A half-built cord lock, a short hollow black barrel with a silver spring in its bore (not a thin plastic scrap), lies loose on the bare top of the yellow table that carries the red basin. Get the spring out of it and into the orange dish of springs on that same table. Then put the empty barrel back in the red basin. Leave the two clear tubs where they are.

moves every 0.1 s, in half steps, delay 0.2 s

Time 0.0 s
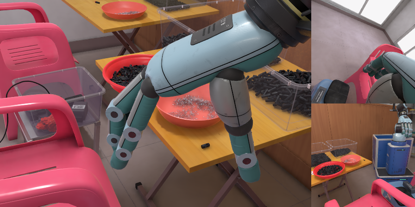C531 R512562325500600500401500517114t518487647i525624648m505625649r485625645l467623622e621452270

hold
Rm500498500
Ri497500500m500477498r500488501l500497501
Ri495500500m500448482r500451492l502474508
Ri494500499m502436454r502430465l507437495
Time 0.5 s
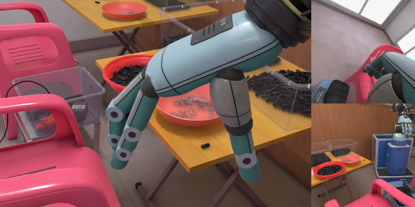C531 R512562325500600500401500517114t518487647i524624648m505618649r485622645l467622623e621452270

Rm503455450r503442437l509429462
Ri498502499m502482465r503474445l506455446
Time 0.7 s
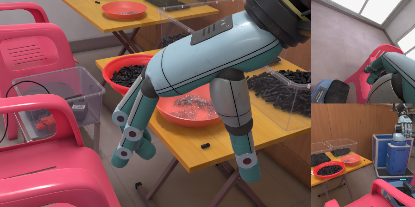C531 R512562325500600500401500517091t518487647i520622649m505570628r485574634l469590630e621452270

Rm501496486l501488458
Rm500499492l500500484
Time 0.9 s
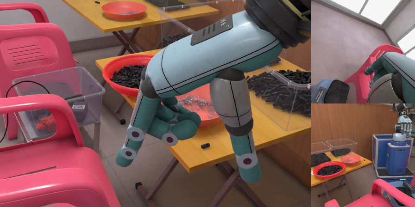C531 R512562325500600500401500517081t518487647i519620649m507553597r488547587l475545591e621452270

Ri499500500l500501494
R502500508503502501500t500503501i500496500l501501496
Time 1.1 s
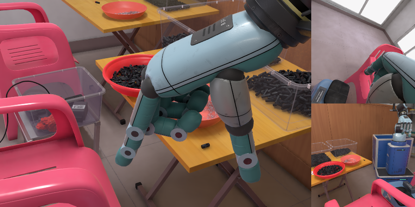C531 R512562325500600500401500517082t518487647i518621649m507552592r488548579l474545575e621452270

R507500519505504501500t500507501i500493500m500500499
R511504540511510503500t500510501i500491500
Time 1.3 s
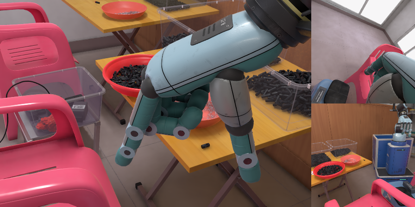C531 R513562325500600501401500517080t518488647i518619649m507552589r488548579l474546572e621452270

R519508561514516504500t500511500i500490500
R523514579517520502500t500510500i500490500
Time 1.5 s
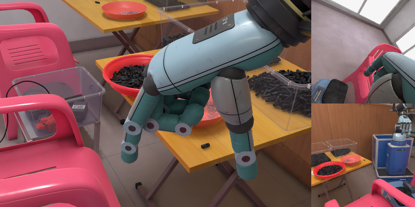C531 R513562328499600503402498519070t518494648i518613649m507552589r488547579l475546571e621452269

R526520589517522502500t500510500i500489498
R527528595518524499500t500510500i500490492
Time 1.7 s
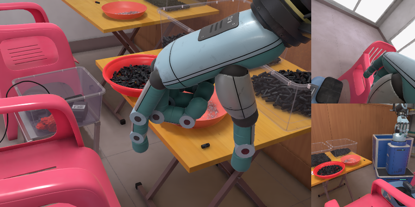C531 R515564335498600508403496525060t518501648i518606649m507552589r488547579l475546571e620453269

R529534599518524499500t500510495i500490486
R528540601517524497500t500511488i501491483
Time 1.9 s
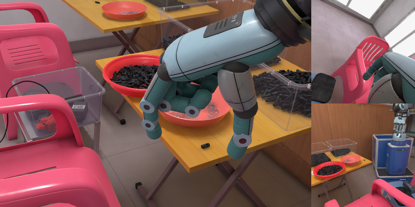C531 R517566344499599512405495531050t518507648i518598646m507552589r488547579l475546571e617453269

R529544606516524495500t500510484i501491489
R530550608515522494500t500507486i501491495
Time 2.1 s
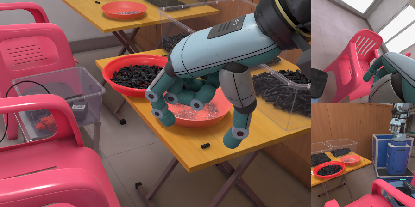C531 R520569353500599517408494538038t518515643i519591635m507552589r488547579l475546571e614454271

R530554608515522494500t501507491i501490499
R531558607515520494500t501508496i501490500
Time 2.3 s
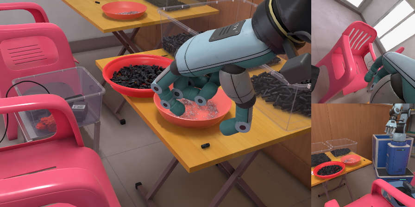C531 R522573362503598521410494544030t519521632i520585630m507552589r488547579l475546571e609455275

R530562605514520492500t502510498i501495500
R529566603512518493500i501495500
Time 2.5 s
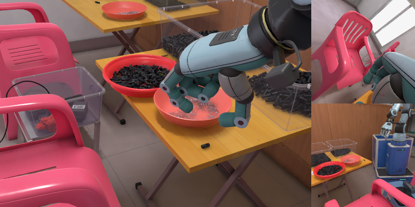C531 R525578372506597524413494549022t519526629i520579630m507552589r488547579l475546571e605458279

R527568600512516493500t501506500i501496500
R527570595514514492500t500507500
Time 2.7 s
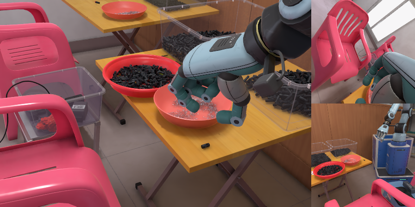C531 R528584381510596526416494554015t520532628i521577630m507552589r488547579l475546571e600461285

R525574592514514492500t499499500i500497499m500500499r500500499
R524576586514512492500t500505497i501491496m500500497r500501497l500501498
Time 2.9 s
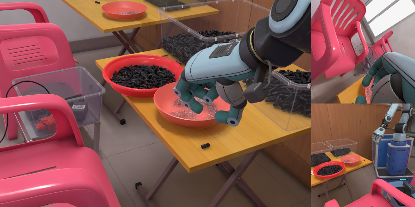C531 R530590390513595529418494557010t521535628i522574630m507552589r488547579l475546571e596466290

R523576579515510494500t500499500i499500500m500501500r500501500l500501500
R520578571515508494500t500503501m500500501r500500501l500500501
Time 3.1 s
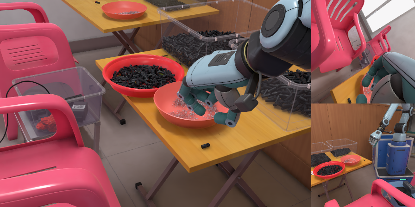C531 R533596398517593532420494560008t520535627i522571629m507552587r488548578l475546570e593470296

R518578563513506495500t501500500i500501500r500500501l500500501e471560558
R515580554513504495500t501506497i501493497m500500497r500500497l500500497e466546566
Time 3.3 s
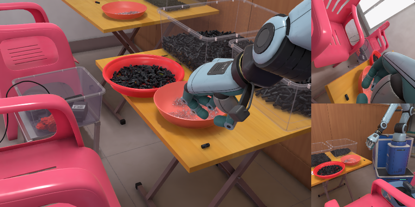C531 R535603405519592535422493562007t520537628i521572629m507552588r488548578l474547571e590476301

R512578544513502495500t500499500i500501500m500500501r499500500l501500500e461534573
R507574533513500495500t499500501m500500501r500500501e461526573
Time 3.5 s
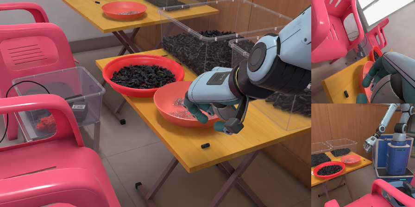C531 R536610410521590537423492563004t521539627i522570628m507552587r488548578l474547570e587480307

R504566523511500496500e463522568
R503552512510500497500t500500501e471518554
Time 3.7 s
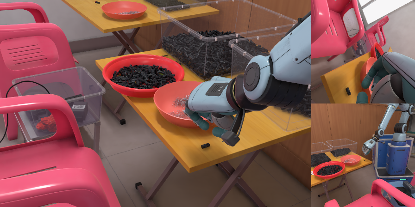C531 R537616413523588541423491563005t521538627i522572629m507552588r488548578l475547570e584483313

R501538506e478512538
R501522502504498500500e486506524
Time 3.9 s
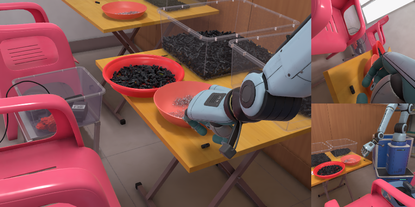C531 R538622415524587543423490563006t520539628i521573629m507552588r488548579l475547571e581484319

hold
hold
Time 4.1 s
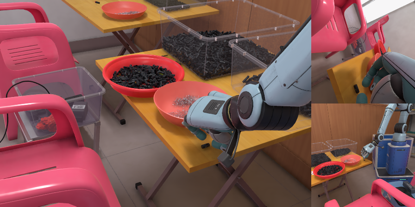C531 R538624415524586544423490562006t521538628i521573629m507552588r488548579l475547571e579485321

hold
hold
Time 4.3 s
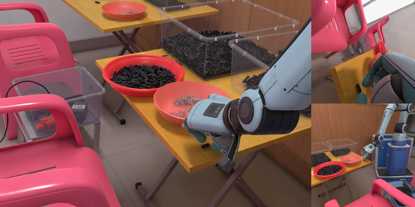C531 R538624415524586545422489562006t521538628i521573629m507552588r488548579l475547571e579485322

R498500501
R496502505
R494506506
R492508507
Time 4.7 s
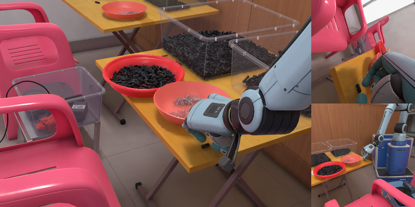C531 R538624415524586545422489562006t521538628i521573629m507552588r488548579l475547571e579485322

R493508504
R493508504
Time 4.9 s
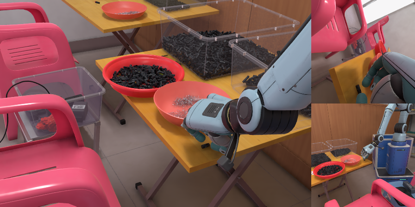C531 R537625416524586545422489562006t521538628i521573629m507552588r488548579l475547571e578486323

R496508505
R496510505
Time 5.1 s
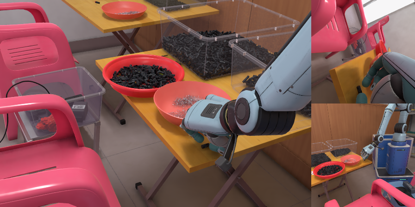C531 R536626416524586545422489562006t521538628i521573629m507552588r488548579l475547571e578486323

R497510502
R498512501
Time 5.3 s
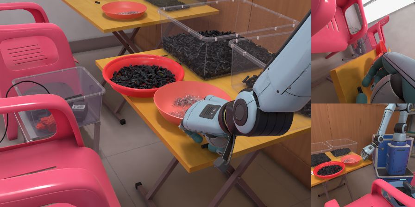C531 R536627417524586545422489562006t521538628i521573629m507552588r488548579l475547571e577487324

R500512500
R500514500
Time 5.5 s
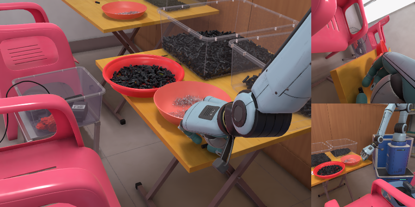C531 R536628417524586545422489562006t521538628i521573629m507552588r488548579l475547571e577488325

R500498500
hold
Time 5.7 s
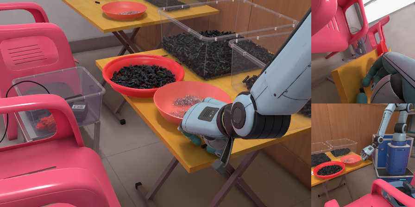C531 R535628417524586545422489562006t520539627i521573629m507552588r488548579l475547571e577488325

hold
hold
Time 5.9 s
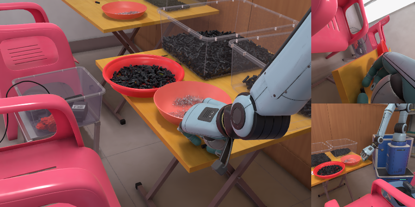C531 R535628417524586545422490562006t520539628i521573629m507552588r488548579l475547571e577488325

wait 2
Rt500504500i500497500
Rt500505500i500496500
Ri500495500
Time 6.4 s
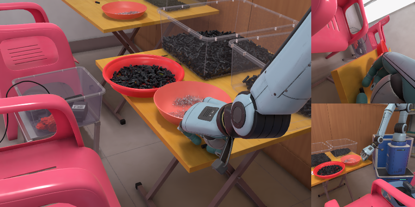C531 R535628417524586545422489562005t521539628i521573629m507552588r488548579l475547571e577488325

Rt500503500i501495500
Rt500503500i501495500
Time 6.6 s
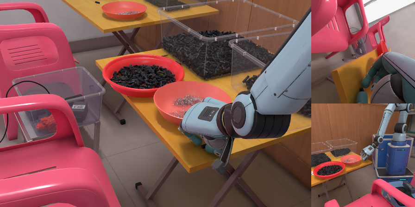C531 R535628417524586545422489562000t521543628i522570630m507552588r488548579l475547571e577488325

Rt500503500i501495500
Rt500500499i499500500
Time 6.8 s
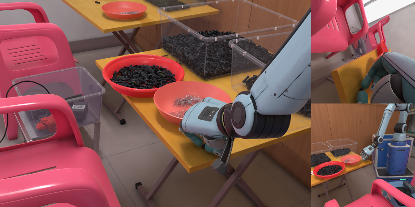C531 R535628417524586545422489562000t521544628i522567630m507552588r488548579l475547571e577488325

Rt501501499i500499499m500500499r500500499l500500499
R502502499m500500497r500500497l500500497
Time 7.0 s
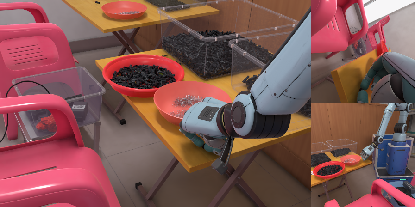C531 R535628417524586545422489562000t520545628i522566630m507552588r488548579l475547571e577488325

Ri500498499r500500496
Rt500502499m500500497l500501497
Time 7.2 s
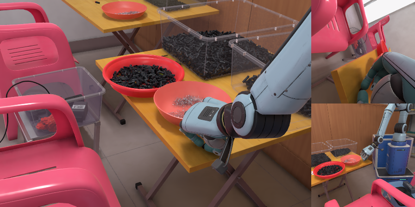C531 R535628417524586545422489562000t521545628i522566630m508552587r488548577l475547570e577488325

Rm500500497r500501498
hold
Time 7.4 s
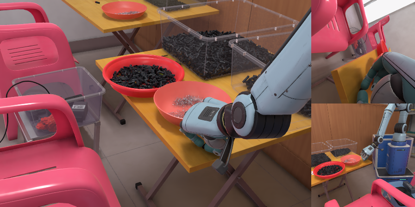C531 R536628417524586545422489562000t521544628i522566630m508552585r488548575l475547568e577488325

hold
hold
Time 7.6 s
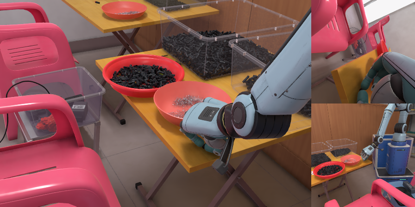C531 R536628417524586545422489562000t521545628i522566630m508552583r488549574l474548567e577488325

hold
R500498500502502499500
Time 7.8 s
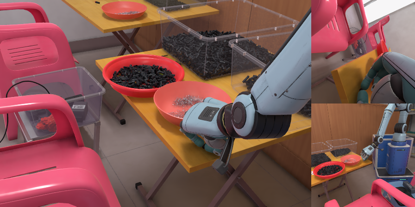C531 R536628417524586545422489562000t521545628i522566630m508552583r488549574l474548567e577488325

R500494500502502496500
R499488498504502495500
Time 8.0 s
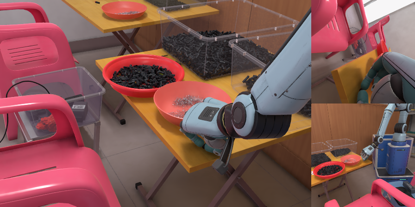C531 R536628417524586545422489562000t521545628i522566630m508552583r488549574l474548567e577488325

R498482501508500493500
R498476501509500492500t500501500i500498499r500500499
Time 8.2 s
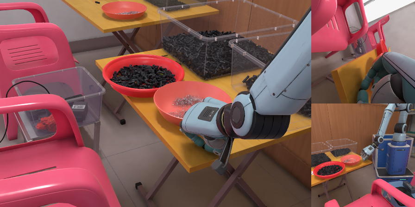C531 R536627417526585546423490562000t521545627i522565630m508552583r488549574l474548567e576487325

R500476500511502491500
R499480498508502493500i500499500
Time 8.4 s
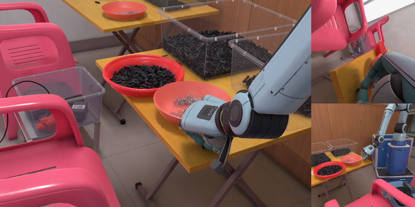C531 R536625417527583548422490562000t521546627i522565629m508552583r488549574l474548567e576486324

R500488500t500502501i500498501m500500506r500499505l500499504
Rt500504501i500497501
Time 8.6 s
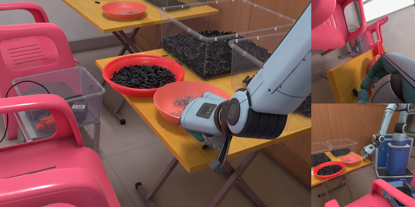C531 R536623417530581550423490562000t521546627i522564629m508552583r489549573l474548567e575485323

R500498500502500499500
R500500500t500502499i500498499m500501500r499500500l501500500
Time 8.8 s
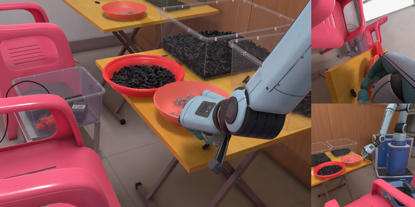C531 R536622417530581551423490562000t521548628i522563630m508551587r489548577l474547570e575484323

R500500500t500502498i501497498m500501497r500501498l501500498
Rm500500497r500500497l501500497
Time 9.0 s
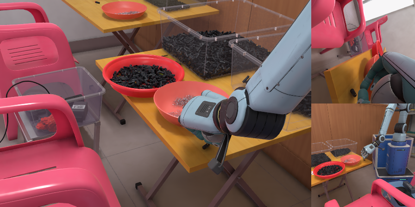C531 R536622417530580551422490562000t521548629i522563631m508551588r488548578l474547570e575484323

R500500500498498501500m500500498
R502500499497494502500t500499499i500501499m500499500r499500500l500500499
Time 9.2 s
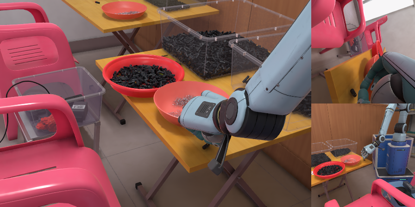C531 R536622417530580551422490562000t521548628i523563630m508552585r488548576l475547569e575484323

R503502498492488502500t500494500i499507500m500500502r500500502l500500502
R506502499486478504500t500491501i498510500m499500503
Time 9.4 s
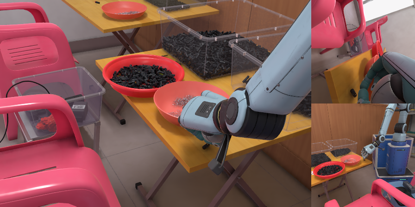C531 R536622417529581551422490561000t521548628i523563630m508552585r488548575l475547568e576484323

R508504498482472506500t500493500r500500502l500500502
R511504498481470504500t500496500l500500502e526492513
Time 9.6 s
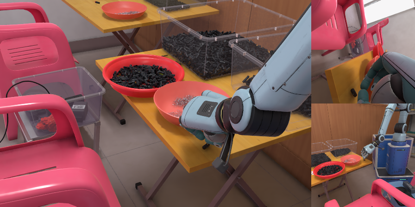C531 R536623417526583550418491557000t521543628i522569630m508552587r488548577l475547569e578484323

R512506497480472502500m500500501r500500501l500500501e513476539
R512506497480474502500
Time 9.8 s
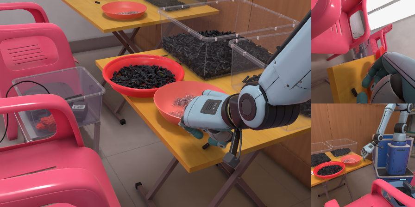C531 R536623417520586547414493550005t521540628i521572630m507552588r488548578l474547570e581484323

R511506498483476503500
R507506496487482501500
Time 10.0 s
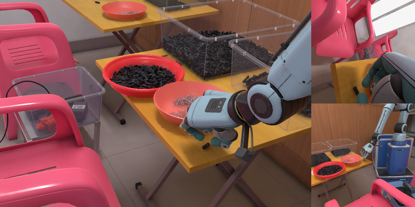C531 R537624416516588544410495543005t521539628i521573630m507552588r488548578l474547571e581482327

R503504498489486502500
hold
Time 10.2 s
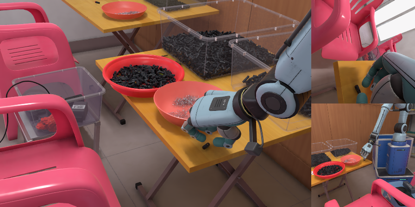C531 R538624416513590541407497537005t521539628i521573630m507552589r488548578l474547571e581479332

hold
hold
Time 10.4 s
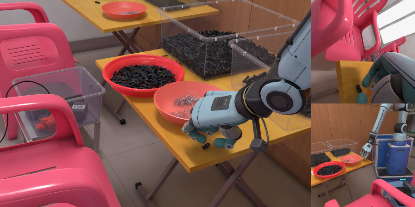C531 R538625416512591539406497534005t521539628i521573630m507552589r488548578l474547571e581478334

hold
R500500500
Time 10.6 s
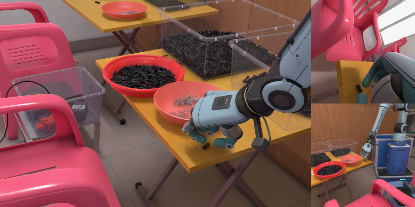C531 R538625416511591539406497534005t521539628i521573630m507552589r488548578l474547571e581478335

hold
R498502501
R495504503
R493506504
R494506506
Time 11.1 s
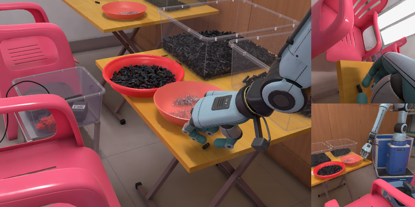C531 R538625416511591539406497534005t521539628i521573630m507552589r488548578l474547571e581478335

R494508506
R494508506
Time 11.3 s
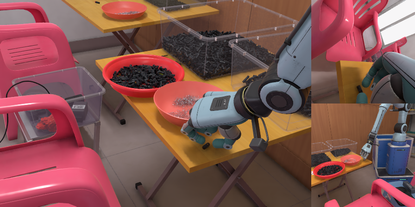C531 R537626416511591539406497534005t521539628i521573630m507552589r488548578l474547571e580479336

R495510503
R497510502
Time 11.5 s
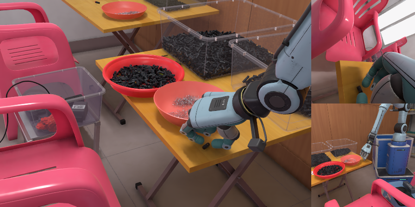C531 R536626417511591539406497534005t521539628i521573630m507552589r488548578l474547571e580480336

R498512501
R498512501
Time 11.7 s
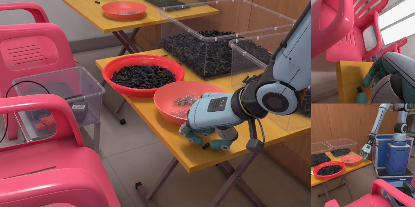C531 R536627417511591539406497534005t521539628i521573630m507552589r488548578l474547571e580480337

R500512500
R500500500
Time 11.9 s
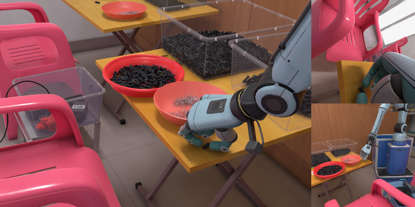C531 R536628417511591539406497534005t521539628i521573630m507552589r488548578l474547571e579481337

hold
hold
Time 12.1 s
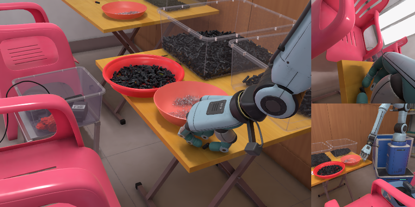C531 R536628417511591539406497534005t520539628i521572629m507552589r488548578l474547571e579481337

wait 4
Rt500504500i500497500
Rt500505500i500495500
hold
Rt500503500i500495500
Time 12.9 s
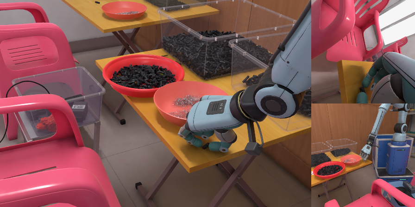C531 R536628417511591539406497534001t520542628i521570630m507552588r488548578l474547571e579481337

Rt500503500i500495500
hold
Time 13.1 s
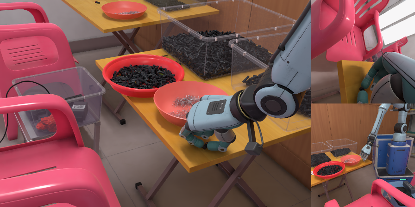C531 R536628417511591539406497534000t521544628i522568630m507551588r488548578l474547571e579481337

Rt500499499i500499499
Rt501501499m500500497r500500498l501500498
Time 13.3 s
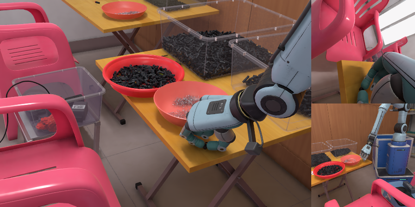C531 R536628417511591539406497534000t520545628i522567630m507551588r488548578l474547571e579481337

Rt501502499i501497499m500500496r500500496l501500497
hold
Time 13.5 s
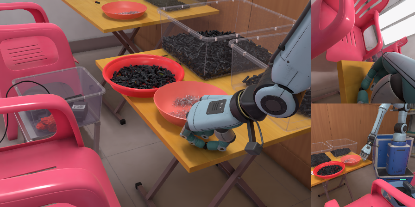C531 R536628417511591539406497534000t520544628i522567629m507551588r488548578l475547570e579481337

Rm500500497r500500497l500500497
Ri500498499m500500497r500501498l500501498
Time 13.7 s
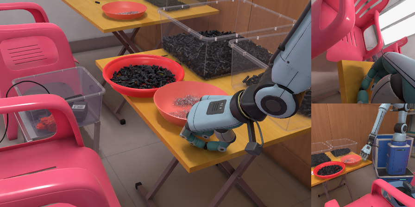C531 R536628417511591539406497534000t521544628i522566630m507552585r488548575l475547568e579481337

Rr500501498l500501498
hold
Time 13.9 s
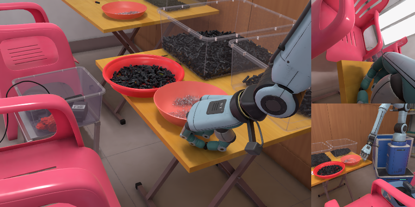C531 R536628417511591539406497534000t521544628i522566630m507552583r489548574l475547567e579481337

hold
hold
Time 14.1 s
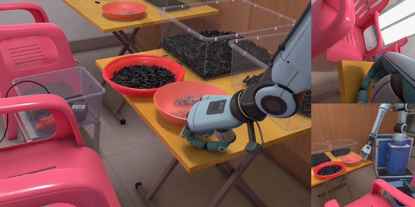C531 R536628417511591539406497534000t521544628i522566630m507552582r489548573l475548566e579481337

R500498500502500499500
R500494500503500498500
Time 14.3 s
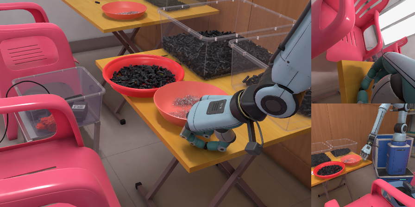C531 R536628417511591539406497534000t521544628i522566630m507552582r489548573l475548566e579481337

R500488500507500496500
R500482500510500497500
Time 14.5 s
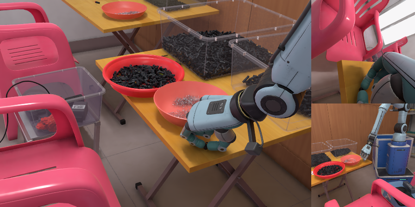C531 R536628417512591540406497534000t521544628i522566630m507552582r489548573l475548566e579481337

R500478500511500496500
R500476500513500495500
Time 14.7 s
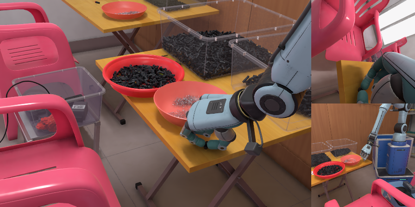C531 R536627417513590542406498534000t521544628i522566630m507552582r489548573l475548566e580481334

R501480497
R501488497506500499500
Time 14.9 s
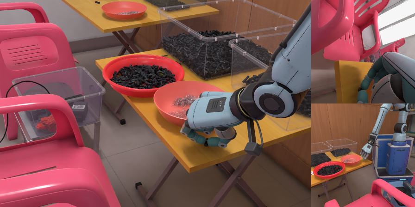C531 R536624418514588545406498534000t521544628i522566630m507552582r489548573l475548566e581481331

hold
hold
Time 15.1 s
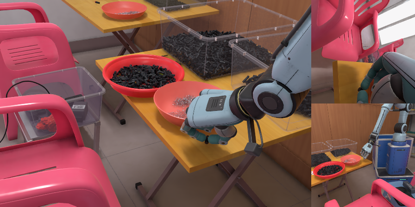C531 R536623417515587547406498534000t521544628i522566630m507552582r489548573l475548566e581481329

hold
R496478505497506495500
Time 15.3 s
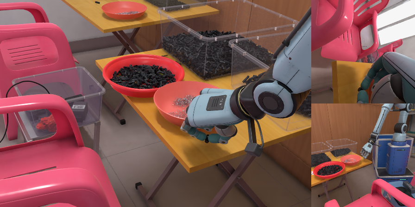C531 R536623417515587548406497534000t521544628i522566630m507552582r489548573l475548566e581481329

R495456512497512490500
R493440532495516487500
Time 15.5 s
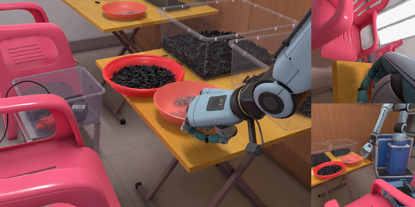C531 R536622418516587547406498535000t521544628i522566630m507552582r489548573l475548566e581481328

R493442548492520486500
R492452562489520485500
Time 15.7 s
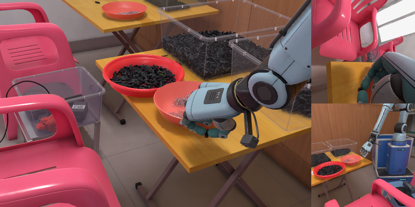C531 R536617420521587545408502539000t521544628i522566630m507552582r489548573l475548566e581479325

R493470571489520485500e502568483
R494490577489520485500e492576509
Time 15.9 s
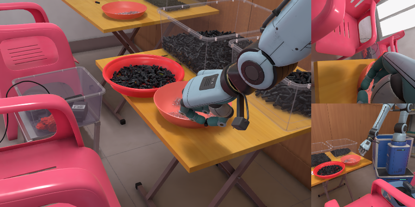C531 R536612425528587541411507545000t521544628i522566630m507552582r489548573l475548566e581480323

R497510583489522485500
R496532585489524485500
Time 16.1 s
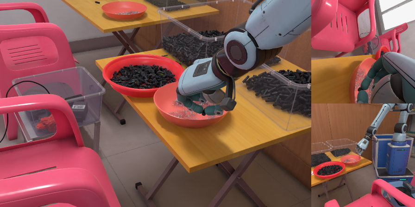C531 R535611431534587536414513550000t521544628i522566630m507552582r489548573l475548566e581487324

R495548579489524485500
R496550558491518489500e463552568
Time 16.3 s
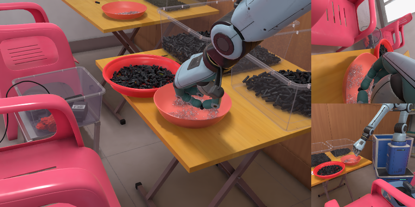C531 R535613438540587530419519555000t521544628i522566630m507552582r489548573l475548566e578492329

R499544535490514494500e472522560
R500536516483512507500e482492561
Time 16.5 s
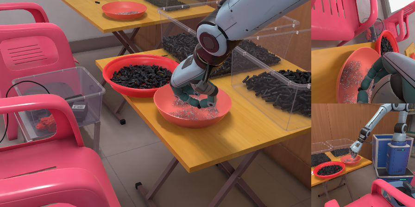C531 R535618444545586523424524560000t521544628i522566630m507552582r489548573l475548566e574498336

R501530506474512519500e491478565
R502524503469512527500
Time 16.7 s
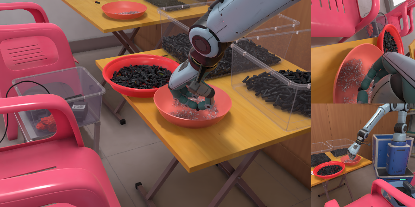C531 R535621446546587518426527561000t521544628i522566630m507552582r489548573l475548566e572498341

R502516503468510528500
R502510503469510527500
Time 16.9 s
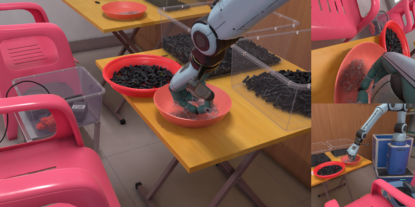C531 R535624445540591508426527562000t521544628i522566630m507552582r489548573l475548566e572496347

R501504502471510526500
R501502502471512526500
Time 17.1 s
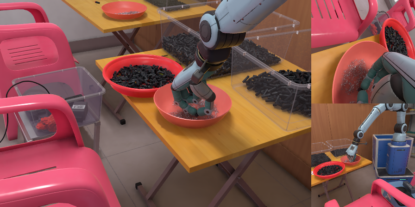C531 R534625445532595498426527561000t521544628i522566630m507552582r489548573l475548566e573496351

R501500502471512526500
R501500502469510527500
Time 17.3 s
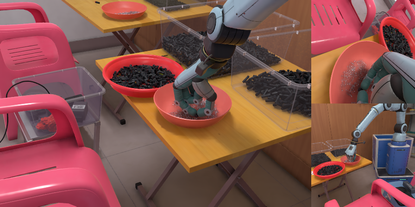C531 R534625445525596489426526561000t521544628i522566630m507552582r489548573l475548566e575497354

R501500502469510527500
R502500503471510526500
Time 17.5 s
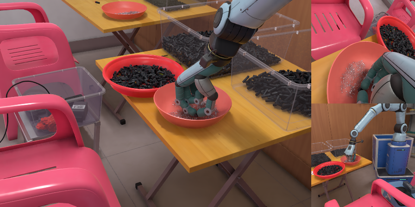C531 R534625444517596479426526562000t521544628i522566630m507552582r489548573l475548566e577499357

R501500502471510526500
R503502501470510524500
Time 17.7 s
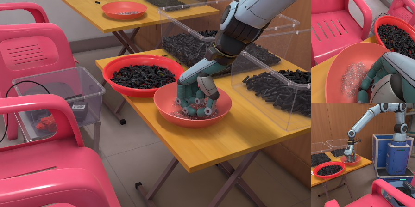C531 R533625444508595470425526561000t521544628i522566630m507552582r489548573l475548566e578501360

R501500502474510522500
R501496502479508516500
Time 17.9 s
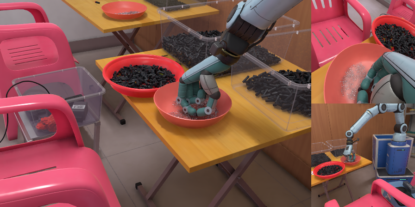C531 R533625444500592461425526561000t521544628i522566630m507552582r489548573l475548566e580504364

R499494498486506512500
R498488497489504509500
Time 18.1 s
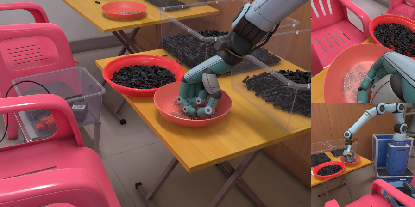C531 R533625444494589455425526561000t521544628i522566630m507552582r489548573l475548566e582506366

R498486497491504508500
R498482497492502507500
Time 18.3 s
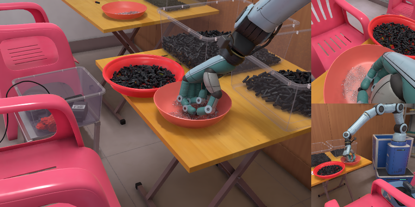C531 R533624443491587452426526561000t521544628i522566630m507552582r489548573l475548566e582507367

R498484497492502507500
R498488497
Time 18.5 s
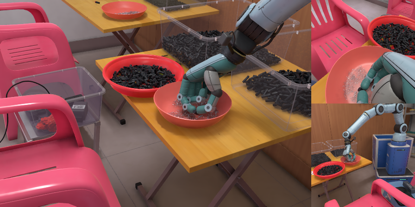C531 R532623443489586450426526562000t521544628i522566630m507552582r489548573l475548566e583506368

hold
hold
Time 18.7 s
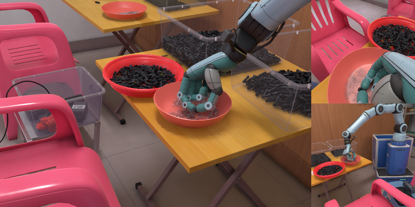C531 R532621443487585448425526561000t521544628i522566630m507552582r489548573l475548566e583506368

R500500500
hold
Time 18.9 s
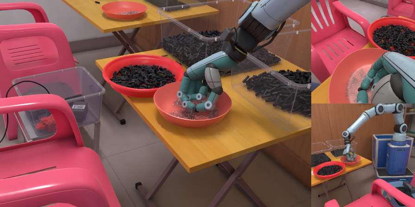C531 R532621443487584448425526561000t521544628i522566630m507552582r489548573l475548566e583506368

R496494505502500499500
R487480517510498497500
R475464537519496493500
R457456562529494490500
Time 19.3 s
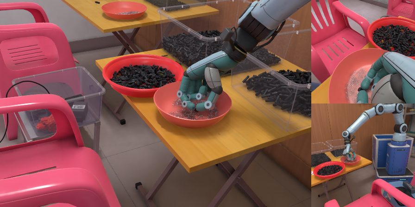C531 R531620444487585449425525562000t521544628i522566630m507552582r489548573l475548566e583506368

R443458581535492489500
R434470593539492487500
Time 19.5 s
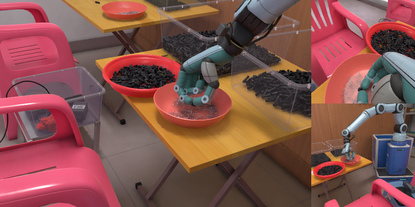C531 R528617449490589456425522562000t521544628i522566630m507552582r489548573l475548566e581504367

R430482598541494488500
R428496599543494487500
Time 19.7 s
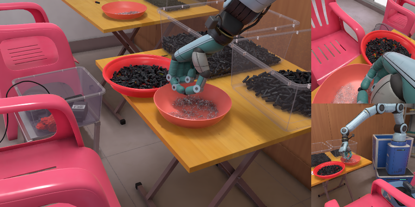C531 R523614457495594466424518562000t521544628i522566630m507552582r489548573l475548566e577504368

R430510598543496487500
R430526595543496487500
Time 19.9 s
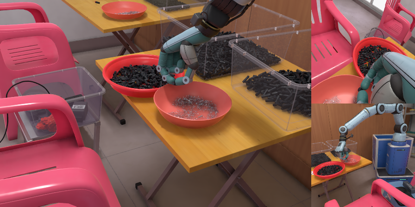C531 R517613467499598478424513563000t521544628i522566630m507552582r489548573l475548566e573507370

R438538589541498488500
R447546572535498489500
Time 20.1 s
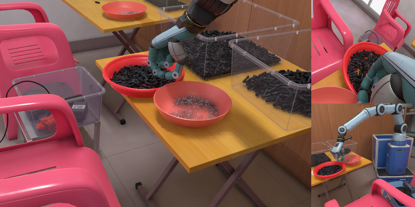C531 R511615476504599491423509563000t521544628i522566630m507552582r489548573l475548566e568510372

R461546552530500492500
R477540532522500494500
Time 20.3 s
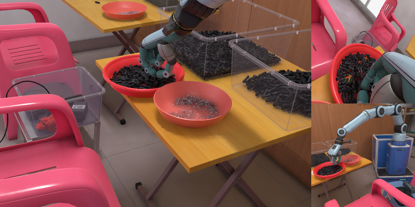C531 R506618484507600502423505564000t521544628i522566630m507552582r489548573l475548566e564515374

R487530517514500496500
hold
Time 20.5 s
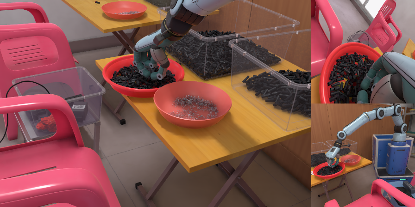C531 R503622487509599509423502564000t521544628i522566630m507552582r489548573l475548566e562519375

hold
R500502500503500501500
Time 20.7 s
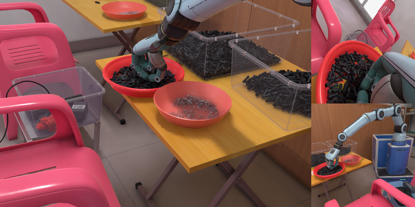C531 R502624488510599511423501564000t521544628i522566630m507552582r489548573l475548566e561520375

hold
hold
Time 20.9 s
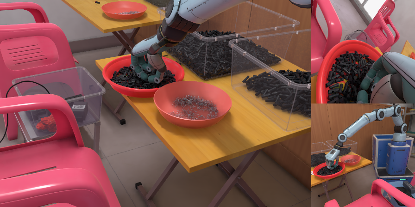C531 R502624488510599512423500564000t521544628i522566630m507552582r489548573l475548566e561520375

hold
hold
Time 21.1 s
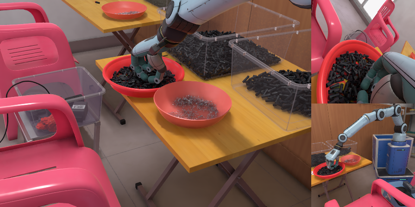C531 R502624488510599512423500564000t521544628i522566630m507552582r489548573l475548566e561520375

Rt500502499m500501499
Rt500499499i500501499m500500501r499500501l500500501
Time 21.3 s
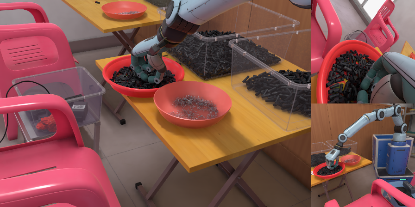C531 R502624488510599512423500564000t521544628i522566630m507552582r489548573l475548566e561520375

Rt500494500i499507500m500500503r500500502l500500502
Rt500490501i499511500m500501504r500499506
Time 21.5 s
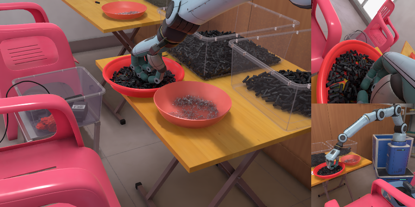C531 R502624488510599512423500564000t521544628i522566629m507552582r488548573l475548566e561520375

Ri499510501m500501504l500500502
Rt500495500i499505500r500500503l500500502
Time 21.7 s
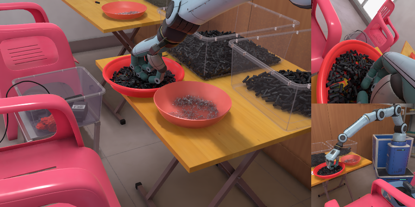C531 R502624488510599512423500564005t521539628i521572629m508552584r488548575l474548567e561520375

Rm500500502l500500502
Rm500499502
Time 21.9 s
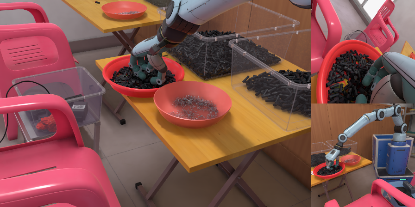C531 R502624488510599512423500564012t521535629i521577630m508553587r488547578l474548569e561520375

Rl501499501
hold
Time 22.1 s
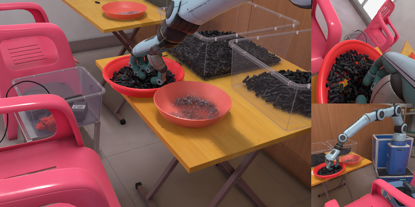C531 R502624488510599512423500564013t521534628i521577629m508552588r489548578l474548570e561520375

hold
Rl500500501
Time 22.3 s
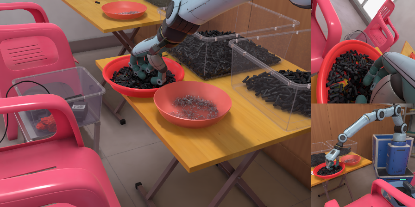C531 R502624488510599512423500564012t521534628i521577629m508552588r489548578l475547570e561520375

R502496499
R502484499
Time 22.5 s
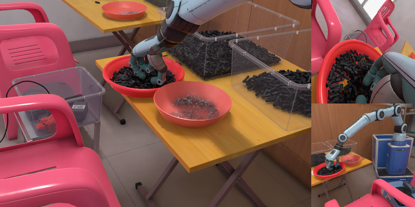C531 R502624488510599512423500564012t521534628i521577629m508552588r489548578l475547570e561520375

R503466498
R509442492
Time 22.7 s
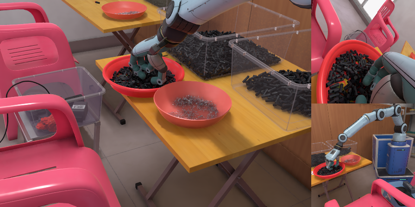C531 R503623488510599512423500564013t521534628i521577629m508552588r489548578l475547571e562520375

R517424486e516450475
R526412481e522442466
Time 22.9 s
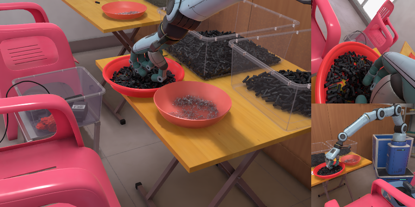C531 R503619488510599512423500564013t521534628i521577629m508552588r489548578l475547571e562517374

R530414476
R526428478
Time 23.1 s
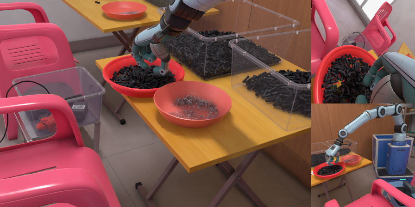C531 R505612486510599513423499564013t521534628i521577629m508552588r489548578l475547571e564512371

R520444482
R512470489
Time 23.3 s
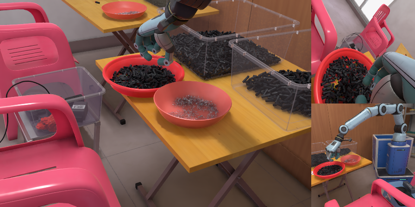C531 R508604484510599513423499564013t521534628i521577629m508552588r489548578l475547571e566506368

hold
hold
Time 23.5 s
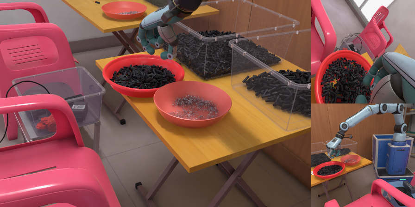C531 R509601483510599513423499564013t521534628i521577629m508552588r489548578l475547571e567504366

hold
R500498500
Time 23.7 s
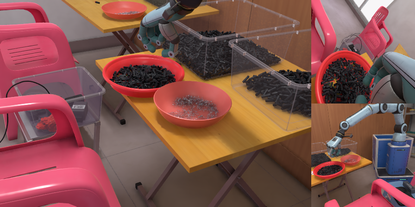C531 R509601483510599512423500564013t521534628i521577629m508552588r489548578l475547571e567503366

hold
hold
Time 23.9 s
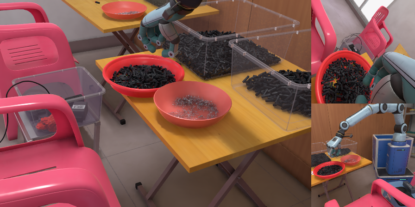C531 R509601483510599512423500564013t521534628i521577629m508552588r489548578l475547571e567503366

hold
hold
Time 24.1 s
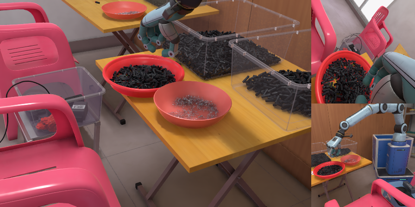C531 R509600483510599512423500564013t521534628i521577629m508552588r489548578l475547571e567503366

hold
hold
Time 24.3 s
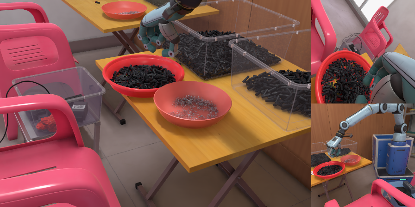C531 R509600483510599512423500564013t521534628i521577629m508552588r489548578l475547571e567503366

hold
hold
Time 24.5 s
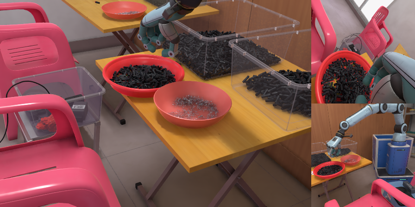C531 R509600483510599512423500564013t521534628i521577629m508552588r489548578l475547571e567503366

hold
hold
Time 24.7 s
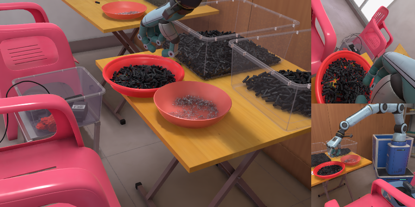C531 R509600483510599512423500564013t521534628i521577629m508552588r489548578l475547571e567503366

hold
hold
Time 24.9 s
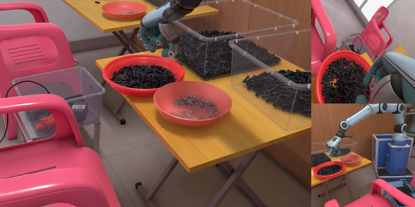C531 R509600483510599512423500564013t521534628i521577629m508552588r489548578l475547571e567503366

hold
hold
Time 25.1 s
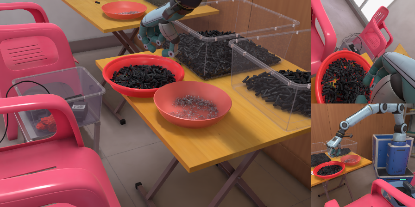C531 R509600483510599512423500564013t521534628i521577629m508552588r489548578l475547571e567503366

hold
hold
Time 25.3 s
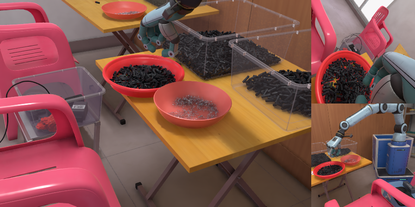C531 R509600483510599512423500564013t521534628i521577629m508552588r489548578l475547571e567503366

hold
hold
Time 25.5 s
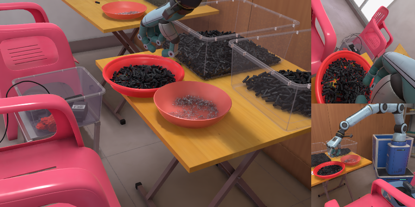C531 R509600483510599512423500564013t521534628i521577629m508552588r489548578l475547571e567503366

hold
hold
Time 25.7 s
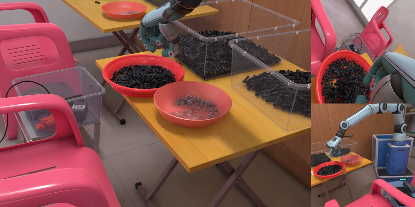C531 R509600483510599512423500564013t521534628i521577629m508552588r489548578l475547571e567503366

hold
hold
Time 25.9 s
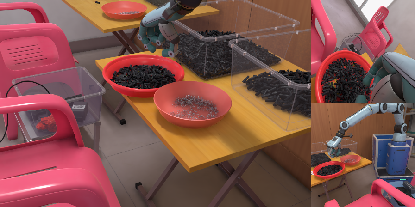C531 R509600483510599512423500564013t521534628i521577629m508552588r489548578l475547571e567503366

hold
hold
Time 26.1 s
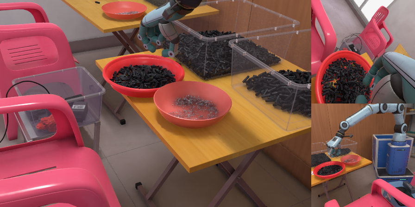C531 R509600483510599512423500564013t521534628i521577629m508552588r489548578l475547571e567503366

hold
hold
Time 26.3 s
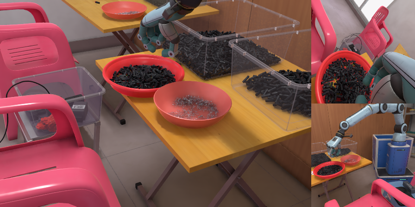C531 R509600483510599512423500564013t521534628i521577629m508552588r489548578l475547571e567503366

hold
hold
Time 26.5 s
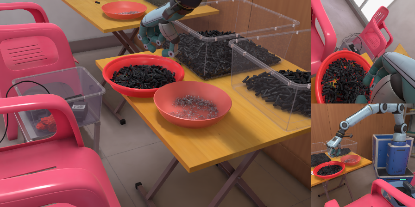C531 R509600483510599512423500564013t521534628i521577629m508552588r489548578l475547571e567503366

hold
hold
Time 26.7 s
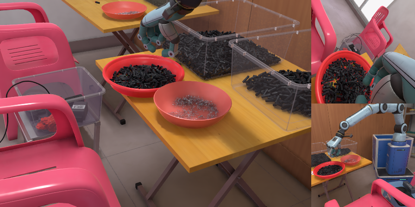C531 R509600483510599512423500564013t521534628i521577629m508552588r489548578l475547571e567503366

hold
hold
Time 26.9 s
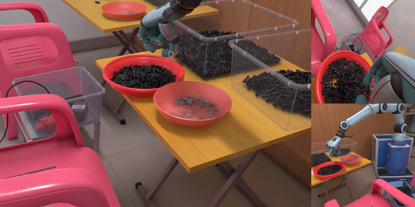C531 R509600483510599512423500564013t521534628i521577629m508552588r489548578l475547571e567503366

hold
hold
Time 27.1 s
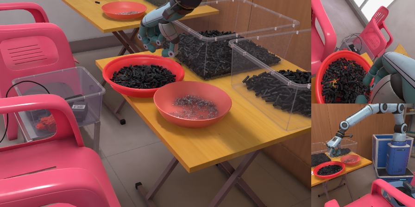C531 R509600483510599512423500564013t521534628i521577629m508552588r489548578l475547571e567503366

hold
hold
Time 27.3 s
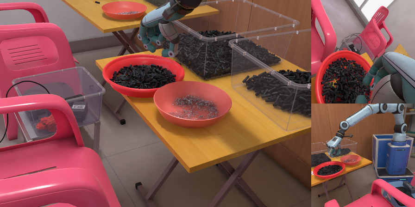C531 R509600483510599512423500564013t521534628i521577629m508552588r489548578l475547571e567503366

hold
hold
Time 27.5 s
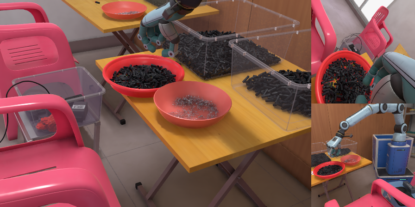C531 R509600483510599512423500564013t521534628i521577629m508552588r489548578l475547571e567503366

hold
hold
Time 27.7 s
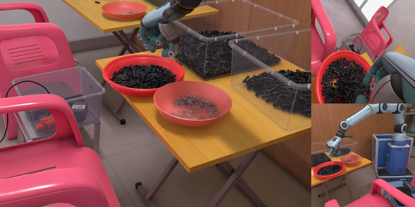C531 R509600483510599512423500564013t521534628i521577629m508552588r489548578l475547571e567503366

hold
hold
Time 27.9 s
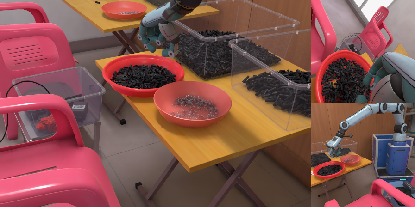C531 R509600483510599512423500564013t521534628i521577629m508552588r489548578l475547571e567503366

hold
hold
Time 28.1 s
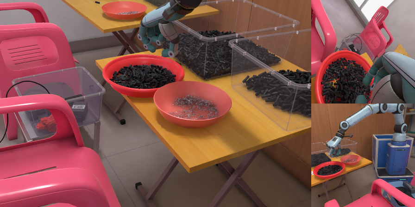C531 R509600483510599512423500564013t521534628i521577629m508552588r489548578l475547571e567503366

hold
hold
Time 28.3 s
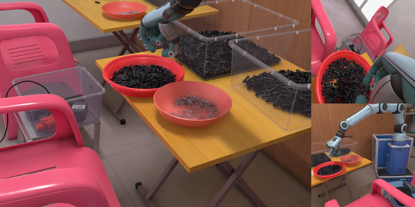C531 R509600483510599512423500564013t521534628i521577629m508552588r489548578l475547571e567503366

hold
hold
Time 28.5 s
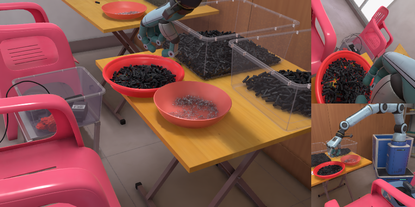C531 R509600483510599512423500564013t521534628i521577629m508552588r489548578l475547571e567503366

hold
hold
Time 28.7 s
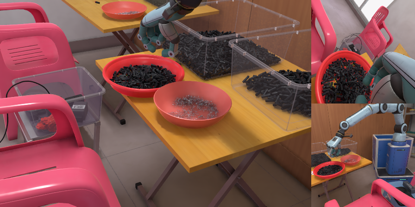C531 R509600483510599512423500564013t521534628i521577629m508552588r489548578l475547571e567503366

hold
hold
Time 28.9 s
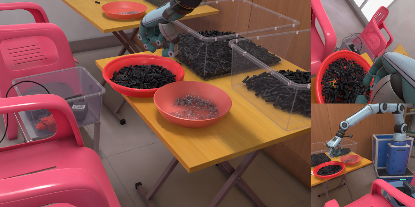C531 R509600483510599512423500564013t521534628i521577629m508552588r489548578l475547571e567503366

hold
hold
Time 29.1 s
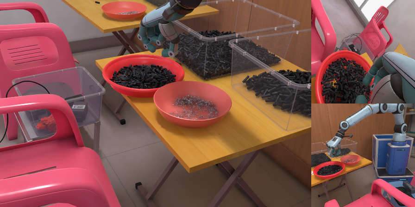C531 R509600483510599512423500564013t521534628i521577629m508552588r489548578l475547571e567503366

hold
hold
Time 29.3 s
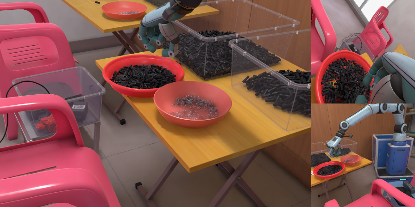C531 R509600483510599512423500564013t521534628i521577629m508552588r489548578l475547571e567503366

hold
hold
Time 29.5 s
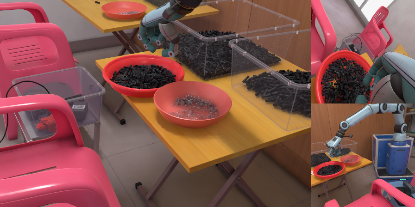C531 R509600483510599512423500564013t521534628i521577629m508552588r489548578l475547571e567503366

hold
hold
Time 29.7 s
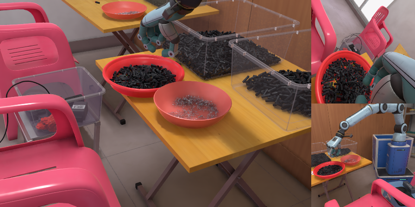C531 R509600483510599512423500564013t521534628i521577629m508552588r489548578l475547571e567503366

hold
hold
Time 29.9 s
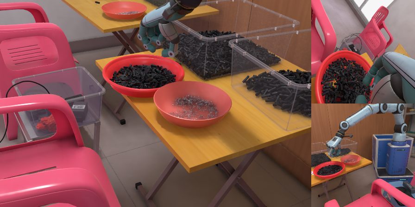C531 R509600483510599512423500564013t521534628i521577629m508552588r489548578l475547571e567503366

hold
hold
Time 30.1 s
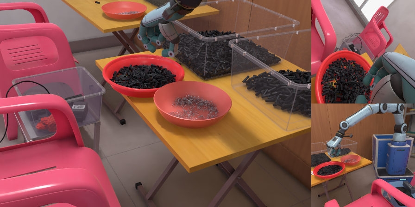C531 R509600483510599512423500564013t521534628i521577629m508552588r489548578l475547571e567503366

hold
hold
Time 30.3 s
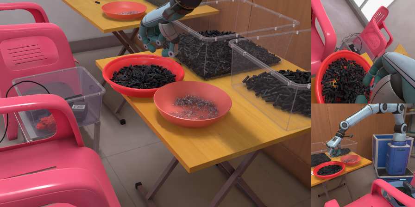C531 R509600483510599512423500564013t521534628i521577629m508552588r489548578l475547571e567503366

hold
hold
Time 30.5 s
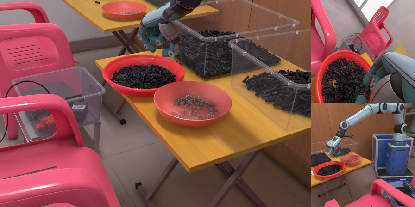C531 R509600483510599512423500564013t521534628i521577629m508552588r489548578l475547571e567503366

hold
hold
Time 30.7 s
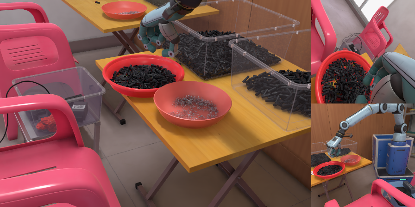C531 R509600483510599512423500564013t521534628i521577629m508552588r489548578l475547571e567503366

hold
hold
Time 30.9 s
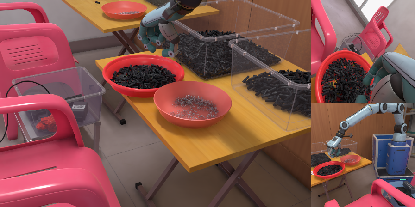C531 R509600483510599512423500564013t521534628i521577629m508552588r489548578l475547571e567503366

hold
hold
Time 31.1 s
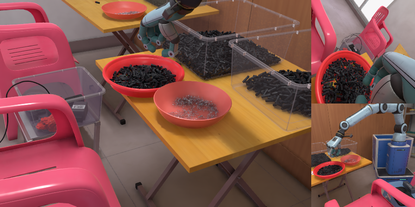C531 R509600483510599512423500564013t521534628i521577629m508552588r489548578l475547571e567503366

hold
hold
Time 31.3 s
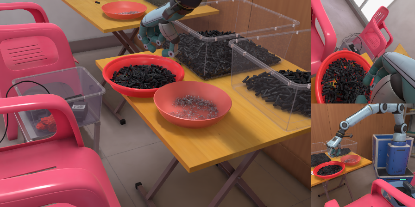C531 R509600483510599512423500564013t521534628i521577629m508552588r489548578l475547571e567503366

done
